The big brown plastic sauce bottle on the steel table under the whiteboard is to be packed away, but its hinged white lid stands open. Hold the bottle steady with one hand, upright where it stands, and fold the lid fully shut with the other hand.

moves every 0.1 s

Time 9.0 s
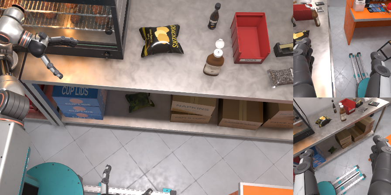C568 R480767283544550574583509445126t500425645i523574647m500574647r477574647e444813200 L417782405584549476472501404126t500576645i523426647m500426647r477426647e329824439

hold
B502500502
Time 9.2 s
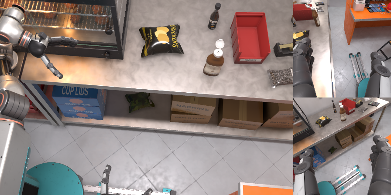C568 R480767283544550574583509445126t500425645i523574647m500574647r477574647e444813200 L417782405584549476472501404126t500576645i523426647m500426647r477426647e329824439

B506500507
B513500515
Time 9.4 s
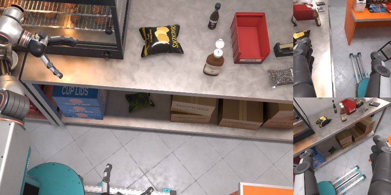C568 R481766285543550575584509446126t500425645i523574647m500574647r477574647e446813201 L417782405584549477473501404126t500576645i523426647m500426647r477426647e329824438

B520499522
B526499529
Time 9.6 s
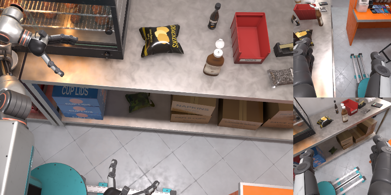C568 R485766288541550576585509448126t500425645i523574647m500574647r477574647e453813204 L417782407585549479476501403126t500576645i523426647m500426647r477426647e328824437

B533499536
B539497543
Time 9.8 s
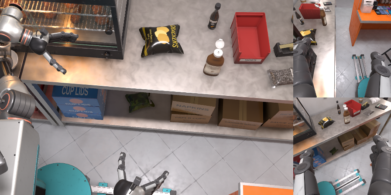C568 R494766297536550579589509454126t500425645i523574647m500574647r477574647e465813209 L419782411586549485483501402126t500576645i523426647m500426647r477426647e328824436

B544494548
B549492553
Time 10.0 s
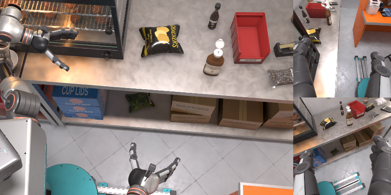C568 R501766304531550581591509459126t500425645i523574647m500574647r477574647e480813216 L419782413587549490488501401126t500576645i523426647m500426647r477426647e327824432

B554491558
B558487562
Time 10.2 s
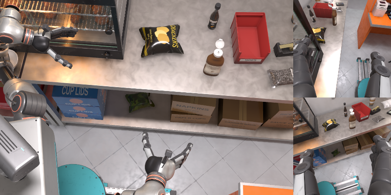C568 R512766315524550583594509468126t500425645i523574647m500574647r477574647e498813226 L421782416587549498497501400126t500576645i523426647m500426647r477426647e327824427

B561482565
B564479568
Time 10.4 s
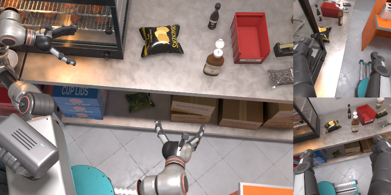C568 R523767327515550585597509477126t500425645i523574647m500574647r477574647e518813237 L422782419587549507507501400126t500576645i523426647m500426647r477426647e328824420

B565475570
B564470570
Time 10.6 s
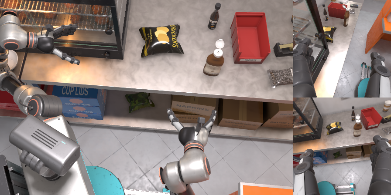C568 R537767342504550586599509491126t500425645i523574647m500574647r477574647e539813249 L424782420585549518521501402126t500576645i523426647m500426647r477426647e330824411

B563467571
B560465570
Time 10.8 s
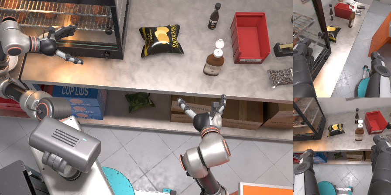C568 R546767354494550586600509502126t500425645i523574647m500574647r477574647e558813262 L425782419583549528531501405126t500576645i523426647m500426647r477426647e333824400

B557462569
B553461567
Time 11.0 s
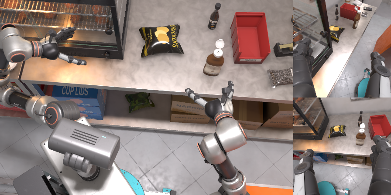C568 R551767363487550586599509509126t500425645i523574647m500574647r477574647e575813276 L426782417580549534539501408126t500576645i523426647m500426647r477426647e336824388

B548460564
B542460561
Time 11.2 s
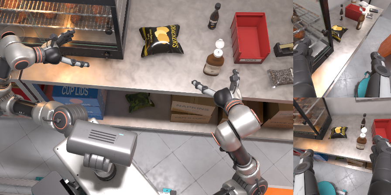C568 R559767374477550583597509522126t500425645i523574647m500574647r477574647e590813288 L428782413575549544550501413126t500576645i523426647m500426647r477426647e341824376

B537462557
B532464551
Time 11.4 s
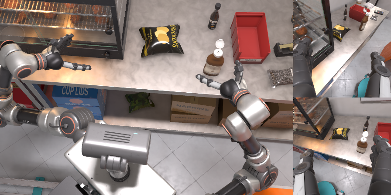C568 R561767380471550582596509528126t500425645i523574647m500574647r477574647e601813299 L428782410572549549555501417126t500576645i523426647m500426647r477426647e345824365

B527467546
B522471540
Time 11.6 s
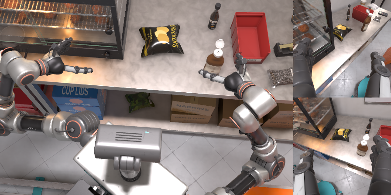C568 R564767387464550579593509536126t500425645i523574647m500574647r477574647e609813308 L429782406568549555562501422126t500576645i523426647m500426647r477426647e349824355

B517475534
B513480527
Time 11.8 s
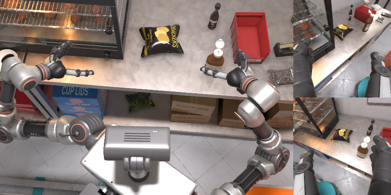C568 R565767390461550577591509540126t500425645i523574647m500574647r477574647e615813315 L429782403566549557565501424126t500576645i523426647m500426647r477426647e352824347

B509485520
B505491512
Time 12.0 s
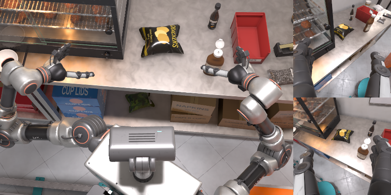C568 R565767392458550576590509543126t500425645i523574647m500574647r477574647e618813319 L429782400563549560568501427126t500576645i523426647m500426647r477426647e354824343

B503496505
hold
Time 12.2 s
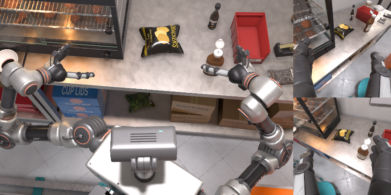C568 R566767393458550576590509544126t500425645i523574647m500574647r477574647e619813320 L429782400563549560569501427126t500576645i523426647m500426647r477426647e355824341

hold
hold
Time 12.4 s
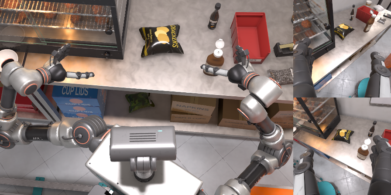C568 R565767393458550576590509544126t500425645i523574647m500574647r477574647e619813320 L429782400563549560568501427126t500576645i523426647m500426647r477426647e355824342

hold
hold
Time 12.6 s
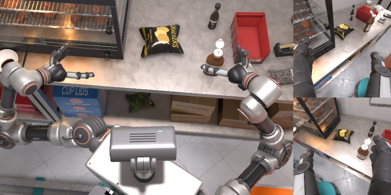C568 R565767393458550576590509544126t500425645i523574647m500574647r477574647e619813320 L429782400563549560568501427126t500576645i523426647m500426647r477426647e355824342

hold
hold
hold
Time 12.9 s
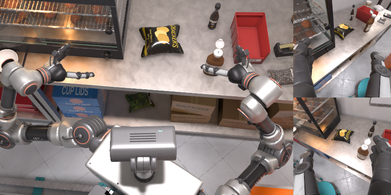C568 R565767393458550576590509544126t500425645i523574647m500574647r477574647e619813320 L429782400563549560568501427126t500576645i523426647m500426647r477426647e355824342

R500503501499502499500t500505500i500495500m500495500r500495500 L512499505499501501500t500495500i500505500m500505500r500505500
R499507503498504499500t500510500i500490500m500490500r500490500 L525499511498503501500t500489500i500511500m500511500r500511500
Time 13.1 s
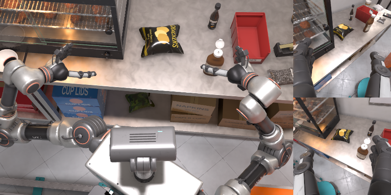C568 R565767393460551576591509542125t500427645i523571647m500571647r477571647e619813320 L433782402564550559567501426126t500573645i523429647m500429647r477429647e355822343

R499510505498506498500t500504501i500499500m500499500r500499500 L537500516497504502500t500488500i500512500m500512500r500512500
R499513505497507497500t500510502i500496501m500496501r500496501 L545499519497505502500t500490500i500511500m500511500r500511500
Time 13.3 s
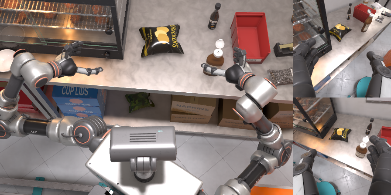C568 R565769394463553577592508538117t500432646i523567647m500567647r477567647e618813320 L439782404564552556566500425113t500566645i523436647m500436647r477436647e354816350

R499514505497508497500t500501499i500497499m500497499r500497499 L548499520497505502500t500493500i500511500m500511500r500511500e504464548
R499514505497508497500i500496500m500496500r500496500 L549499519497504502500t500494500i500511500m500511500r500511500e509466552
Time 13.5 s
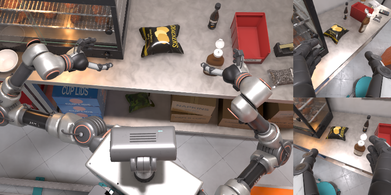C568 R565773395471556578595507531112t500435646i523564647m500564647r477564647e618813321 L452782410566555551562499421100t500561646i523444647m500444647r477444647e354808360

R499515506497508497500t500500498i500497499m500497499r500497499 L549499519497504501500t500494500i500511500m500511500r500511500
R499515506498509497500t500503500i500499500m500499500r500499500 L550500518498504501500t500493500i500511500m500511500r500511500
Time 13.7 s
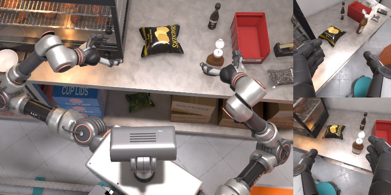C568 R565777397477558578597505525111t500434645i523563647m500563647r477563647e617813321 L463782414567557548559498420090t500558646i523450647m500450647r477450647e358800372

R499516506498509497500t500512502i500494501m500494501r500494501 L550501518498504502500t500492499i500511500m500511500r500511500
R499517507498508497500t500500501i500499500m500499500r500499500e503497498 L550502517498503502500t500491499i500510500m500510500r500510500
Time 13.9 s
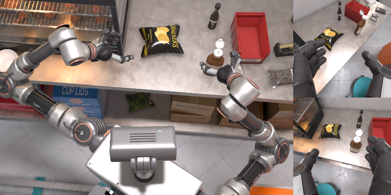C568 R565779398482559579598504520107t500437646i523562647m500562647r477562647e616814322 L472782416567559545557498418082t500555646i523455647m500455647r477455647e363793383

R499518508498508498500t500505501i500496500m500496500r500496500e505494496 L550502517499503501500t500491500i500505500m500505500r500505500
R500518507498509498500t500496498i500502499m500502499r500502499e503496498 L550502516499503501500t500490500i500504500m500504500r500504500
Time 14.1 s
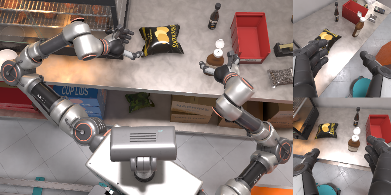C568 R565784400489561578599502512103t500439647i523560647m500560647r477560647e618812321 L485783421567561542555497416071t500549645i523460647m500460647r477460647e371787393

R500519507498508497500 L550503515499502501500t500490500i500502500m500502500r500502500
R500521509499508497500 L550504516499502501500t500497500i500504500m500504500r500504500
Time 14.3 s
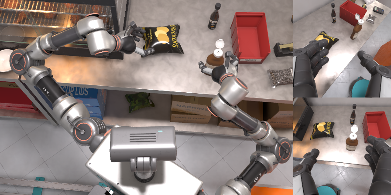C568 R565787401494562578600500507105t500438645i523561647m500561647r477561647e618812321 L494783423567562541554497416066t500545645i523461647m500461647r477461647e380783402

R501523510499509498500i500502500m500502500r500502500 L550504516t500501500i500501500m500501500r500501500e541481530
R502524510500509498500t500499500 L551505515499501500500t500497500
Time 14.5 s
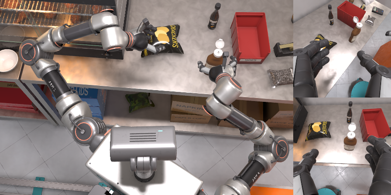C568 R566794404502563578600498499109t500436645i523563647m500563647r477563647e616815322 L508785428567563539552496415064t500544645i523463647m500463647r477463647e389779409

R502524510501508498500 L551504513500501500500t500493499i500502499m500502499r500502499
R502524510501507498500 L550506513500501501500t500486498i500506499m500506499r500506499
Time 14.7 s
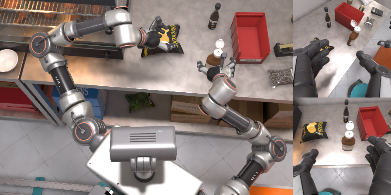C568 R566798406507562578600497494109t500436645i523563647m500563647r477563647e615817322 L516786429567564538552496414061t500542645i523463647m500463647r477463647e399776415

R503524510501506499500 L550506513t500498500i500499500m500499500r500499500
R504523510502506499500 L551507513
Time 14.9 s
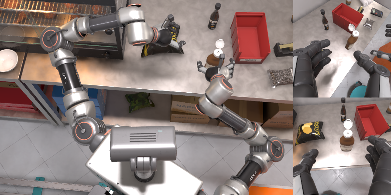C568 R567804408512561578599496488110t500436645i523563647m500563647r477563647e614820322 L530788433567565537551496414054t500536645i523465646m500465646r477465646e409774419

R505524510503506499500 L551508512501500500500
R505524510504505499500e495522494 L550509512
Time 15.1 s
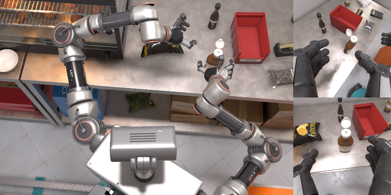C568 R568810411516560579599496483110t500436645i523563647m500563647r477563647e613824322 L542790435567565537551497414058t500539645i523463647m500463647r477463647e420773422

R505524509505504500500 L550509512501499500500
R506524509505503500500 L550510511502498500500e548494505
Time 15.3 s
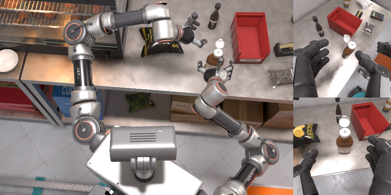C568 R569813412518557580598496481110t500436645i523563647m500563647r477563647e611829320 L550791437566565537551497414059t500539645i523463647m500463647r477463647e431772424

R507524509506502500500 L551511510e547495502
R507524508506502500500 L550511510502498499500
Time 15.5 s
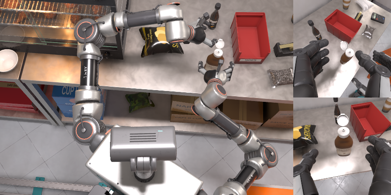C568 R571819414519554582598497479110t500436645i523563647m500563647r477563647e611833318 L561794439566565538552498415059t500539645i523463647m500463647r477463647e442771425

R507524507506502500500 L547512510502498500500
R506522505507501501500 L542511509502498500500
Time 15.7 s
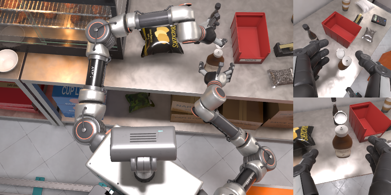C568 R572824416520551584597498478110t500436645i523563647m500563647r477563647e611838315 L572797441565565540553499415059t500539645i523463647m500463647r477463647e452771424

R504517503506500501500 L532509507502498499500
R502511502504500500500e502507491 L521506504
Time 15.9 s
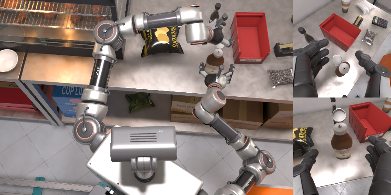C568 R573828417520547586597500477110t500436645i523563647m500563647r477563647e611842312 L580799443565564541554500416059t500539645i523463647m500463647r477463647e459772423

R500505501e502501495 L510502503
hold
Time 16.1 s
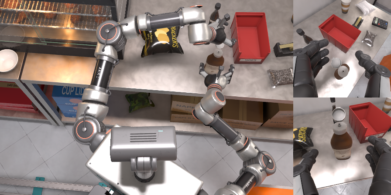C568 R574829417520545587597500477110t500436645i523563647m500563647r477563647e611842310 L582799443565564542555500416059t500539645i523463647m500463647r477463647e462772423

hold
hold
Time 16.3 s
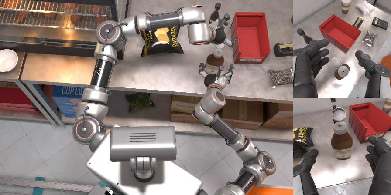C568 R573829417520545587597500477110t500436645i523563647m500563647r477563647e611842310 L582799443565564542555500416059t500539645i523463647m500463647r477463647e462772423

R501511504t500501500 L501502501
R501523509t500504500i500497500m500497500r500497500 L502505503
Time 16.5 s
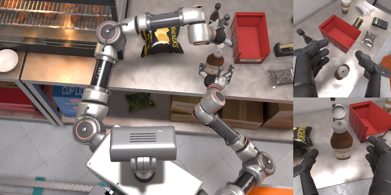C568 R574833418520546587597500477109t500436645i523563647m500563647r477563647e611843310 L582800443565563542555500416059t500539645i523463647m500463647r477463647e462772423

R501530513500501500500t500503500i500499500m500499500r500499500e493512497 L504509505500501500500
R502533516500502500500t500507502i500497501m500497501r500497501 L504510506
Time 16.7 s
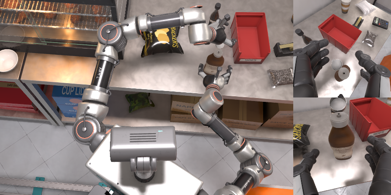C568 R574839422521546586597500476105t500438645i523562647m500562647r477562647e609845309 L583802445565564542554500416059t500539645i523463647m500463647r477463647e463774423

R503532518t500503500i500496500m500496500r500496500e482520499 L504511506500501500500
R503530520501501500500e479520500 L504510506
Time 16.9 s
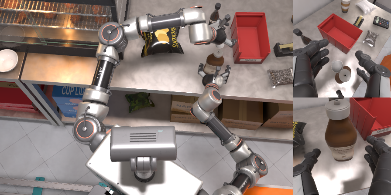C568 R575845425522546586597500476102t500441646i523560647m500560647r477560647e605849309 L584804446565564541553500415059t500539645i523463647m500463647r477463647e463775423

R504526520t500501499i500496499m500496499r500496499 L504510506500501500500
R504521519t500504500i500496500m500496500r500496500 L504509505
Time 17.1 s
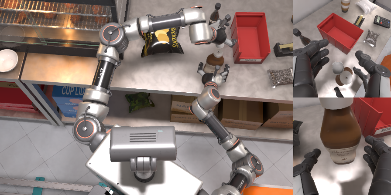C568 R576852430523545586597500475097t500441645i523557647m500557647r477557647e602852310 L585807447566564541553500415059t500539645i523463647m500463647r477463647e464777423

R504515515500500500500t500502500i500495500m500495500r500495500 L503507503
R503508511t500502500i500495500m500495500r500495500 L502504502
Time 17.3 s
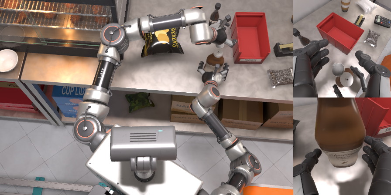C568 R576854433522545586597500475094t500443645i523555647m500555647r477555647e600853311 L586808448566564540553500415059t500539645i523463647m500463647r477463647e465778424

R502503505t500502500i500496500m500496500r500496500 L501502501
R501501501t500503500
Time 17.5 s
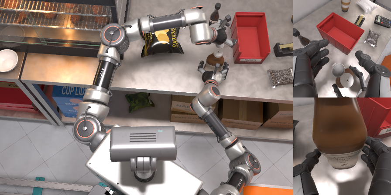C568 R577855434522545586597500475090t500444645i523552647m500552647r477552647e600853311 L586808448566564541553500415059t500539645i523463647m500463647r477463647e465778424

R500500500t500504500
Rt500506500i500496500m500496500r500496500
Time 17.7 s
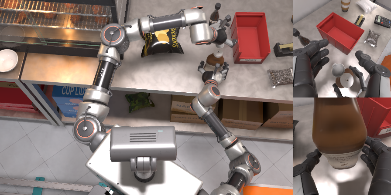C568 R577855434522545586597500475087t500446645i523551647m500551647r477551647e600853311 L586808448566564541553500415059t500539645i523463647m500463647r477463647e465778424

Rt500511500i500491500m500491500r500491500
Rt500511500i500488500m500488500r500488500
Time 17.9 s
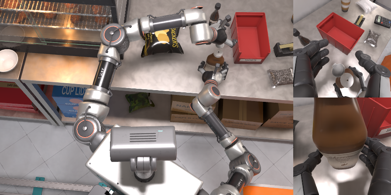C568 R577855434522545586597500475077t500451645i523546647m500546647r477546647e600853311 L586808448566564541553500415059t500539645i523463647m500463647r477463647e465778424

Rt500509500i500495500m500495500r500495500
Rt500506500i500501500m500501500r500495500
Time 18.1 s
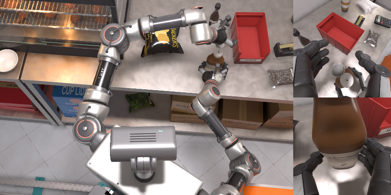C568 R577855434522545586597500475073t500454645i523545647m500545647r477543647e600853311 L586808448566564541553500415059t500539645i523463647m500463647r477463647e465778424

Rt500501500i500497500m500497500r500498500
Rt500507500i500493500m500493500r500494500
Rt500512499i500489499m500489499r500491499
Rt500513499i500491499m500491499
Rt500516498i500489499m500489499r500489499
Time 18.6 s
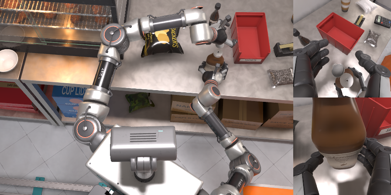C568 R577855434522545586597500475070t500454645i523542646m500542646r477541646e600853311 L586808448566564541553500415059t500539645i523463647m500463647r477463647e465778424

Rt500517498i500489499m500489499
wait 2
L498508500500502500500
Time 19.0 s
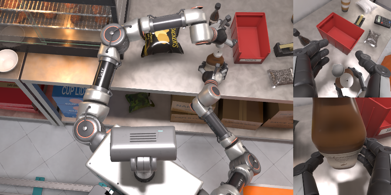C568 R577855434522545586597500475070t500454645i523542646m500542646r477541646e600853311 L586808448566564541553500415059t500539645i523463647m500463647r477463647e465778424

L497516500500503500500
L498524501
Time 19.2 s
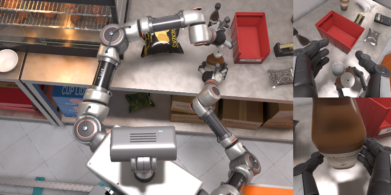C568 R577855434522545586597500475070t500454645i523542647m500542646r477541646e600853311 L585812448567564539551500414059t500539645i523463647m500463647r477463647e464780424

L499526500
L499519492
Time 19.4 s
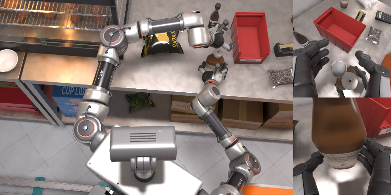C568 R577855434522545586597500475070t500454645i523542647m500542646r477541646e600853311 L585818448567564539550500414059t500539645i523463647m500463647r477463647e463783425

L499507484
L499496483
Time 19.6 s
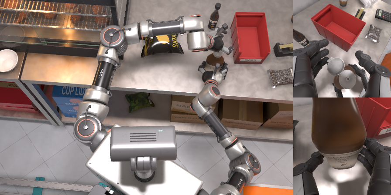C568 R577855434522545586597500475070t500454645i523542647m500542646r477541646e600853311 L585820446567564539550500414059t500539645i523463647m500463647r477463647e463783425

L500488486
L500485488
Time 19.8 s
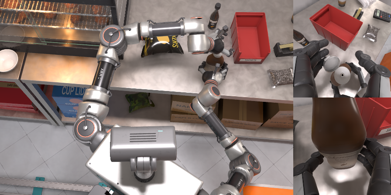C568 R577855434522545586597500475070t500454645i523542647m500542646r477541646e600853311 L585818442567563539550500414059t500539645i523463647m500463647r477462647e463781424

L500486488
L499489487
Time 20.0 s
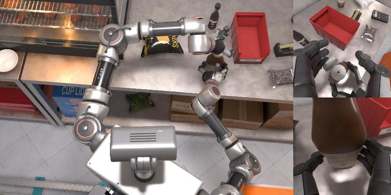C568 R577855434522545586597500475070t500454645i523542647m500542646r477541646e600853311 L585814439567563539550500414059t500539645i523463647m500463647r477462647e463780424

L497491485
L496495484
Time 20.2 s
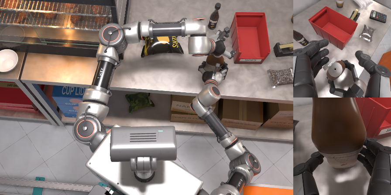C568 R577855434522545586597500475070t500454645i523542647m500542646r477541646e600853311 L585813437567563539550500414059t500539645i523463647m500463647r477462647e463778424

L495499483
L496504484
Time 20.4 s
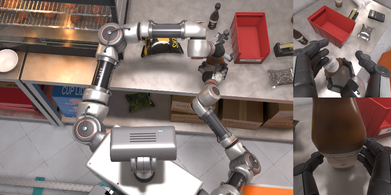C568 R577855434522545586597500475070t500454645i523542647m500542646r477541646e600853311 L584812433567563539551500414059t500539645i523463647m500463647r477462647e463777424

L497507485
L497507489
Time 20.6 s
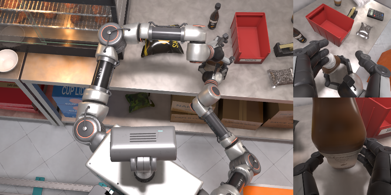C568 R577855434522545586597500475070t500454645i523542647m500542646r477541646e600853311 L583813429567563539550500414059t500539645i523463647m500463647r477462647e462777424

L498506494
L499507497
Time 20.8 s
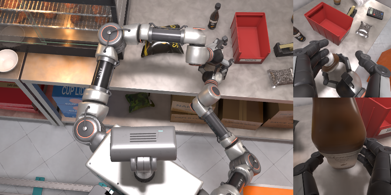C568 R577855434522545586597500475070t500454645i523542647m500542646r477541646e600853311 L582814427567563539550500414059t500539645i523463647m500463647r477462647e462778424

L500507498
L500505499
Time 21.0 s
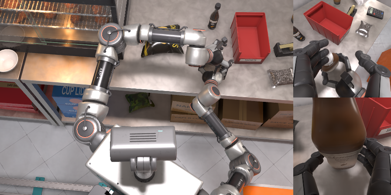C568 R577855434522545586597500475070t500454645i523542647m500542646r477541646e600853311 L582815427567563539550500414059t500539645i523463647m500463647r477462647e462778424

hold
hold
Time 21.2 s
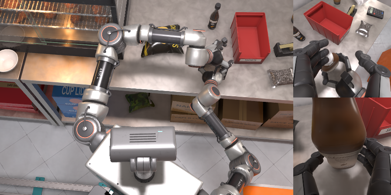C568 R577855434522545586597500475070t500454645i523542646m500542646r477541646e600853311 L582816427567563539550501414059t500539645i523463647m500463647r477462646e462778424

Rt500512499i500492500m500492500r500493500 L500496500t500503500i500497500m500497500r500497501
Rt500504500i500497500m500497500r500498500 L498487499t500508500i500491500m500491500r500491500
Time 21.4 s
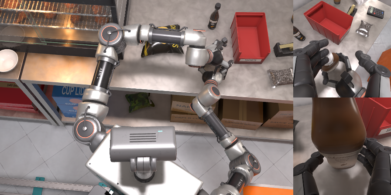C568 R577855434522545586597500475070t500454645i523542647m500542647r477541646e600853311 L582815427566564539550501414060t500540645i523462647m500462647r477461647e462778424

Rt500499500i500501500m500501500r500501500 L494475497t500514500i500486500m500486500r500486500
Rt500499500i500501500m500501500r500501500 L489469493t500516500i500485500m500485500r500485500e490481498
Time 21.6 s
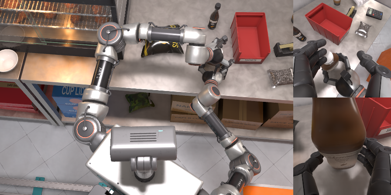C568 R577855434522545586597500475072t500453645i523543647m500543647r477542647e600853311 L581810426567564539550500414073t500545645i523455647m500455647r477455647e461776424

Rt500498500i500502500m500502500r500502500 L486469491
Rt500498500i500502500m500502500r500502500 L484470491
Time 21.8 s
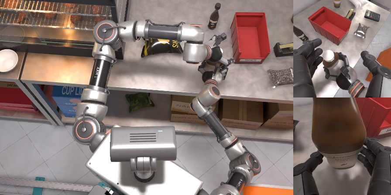C568 R577855434522545586597500475074t500452645i523544647m500544647r477543647e600853312 L578803424567563539551500414090t500554645i523447647m500447647r477446647e459771423

Rt500494500i500507500m500507500r500507500 L483471490
R500500499t500489500i500512500m500512500r500513500 L482473490
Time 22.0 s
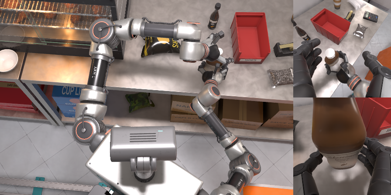C568 R577855434522545586597500475077t500451645i523546647m500546647r477545647e600853312 L574797422567563539550500414094t500556645i523445647m500445647r477445647e456768423

R498498492t500486500i500516500m500516500r500517500 L482476490
R496494484t500485500i500515500m500514500r500515500e506502492 L483478490
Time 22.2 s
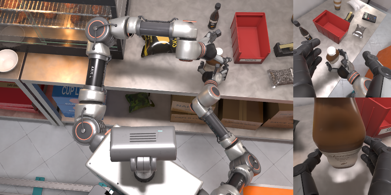C568 R576855433522545586597500475094t500443645i523555647m500555647r477555647e600853311 L570791420567563539550500414094t500557645i523445647m500445647r477444647e453765423

R494488475i500511500m500511500r500512500e509501489 L487483492
R492483469t500492500e509502488 L492488494
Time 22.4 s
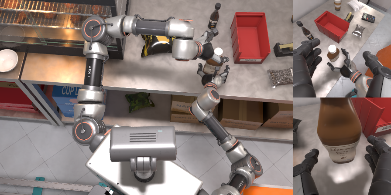C568 R575852428522545586597500475110t500435645i523563647m500563647r477563647e602854308 L567787418567563539550500414095t500557645i523445647m500445647r477444647e450763422

R492479467r500503500e509501490 L496495497
R492475470t500498500e508498494
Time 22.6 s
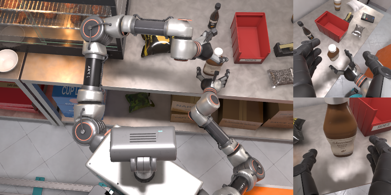C568 R573847420522545587597500475116t500432645i523566647m500566647r477566647e604854306 L565786417567563539550500414095t500557645i523445647m500445647r477444647e449763422

R493471473t500500499e506495498 L500500501
R493470475e505494501
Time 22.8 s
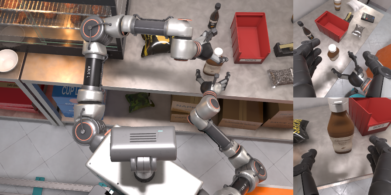C568 R571841414522545587597500475116t500432645i523566647m500566647r477566647e606853305 L566786417567564539550500414095t500557645i523445647m500445647r477444647e449763422

R495474480e504494503
R497480486e503494505
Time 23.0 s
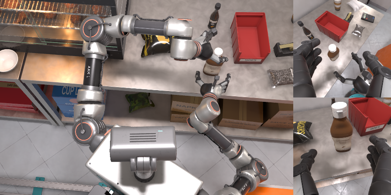C568 R570835409522545587597500475116t500432645i523566647m500566647r477566647e606852305 L565786417567564539550500414095t500557645i523445647m500445647r477444647e449763422

R498489493
R499496498
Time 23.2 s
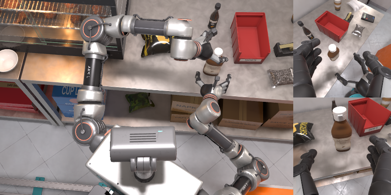C568 R570832407522545586597500475116t500432644i523566647m500566647r477566647e607851306 L565786417567564539550500414095t500557645i523445647m500445647r477444647e449763422

R500499500
hold
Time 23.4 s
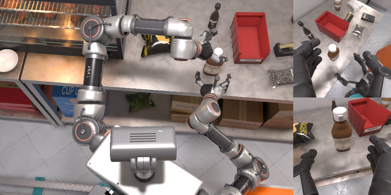C568 R570832407522545586597500475116t500432644i523566647m500566647r477566647e607851306 L565786417567564539550500414095t500557645i523445647m500445647r477444647e449763422

hold
hold
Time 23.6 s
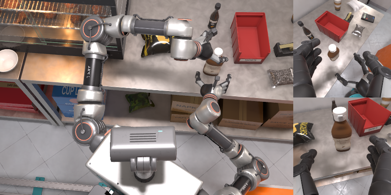C568 R570832407522545586597500475116t500432644i523566647m500566647r477566647e607851306 L565786417567564539550500414095t500557645i523445647m500445647r477444647e450763422

hold
hold
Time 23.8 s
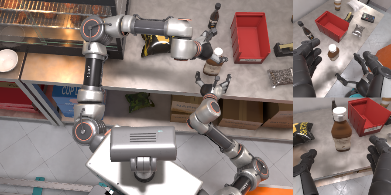C568 R570832407522545586597500475116t500432644i523566647m500566647r477566647e607851306 L565786417567564539550500414095t500557645i523445647m500445647r477444647e450763422

hold
hold
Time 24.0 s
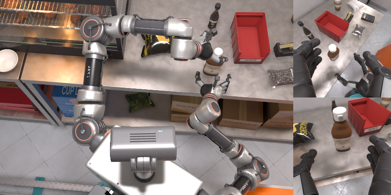C568 R570832407522545586597500475116t500432644i523566647m500566647r477566647e607851306 L565786417567564539550500414095t500557645i523445647m500445647r477444647e450763422

done
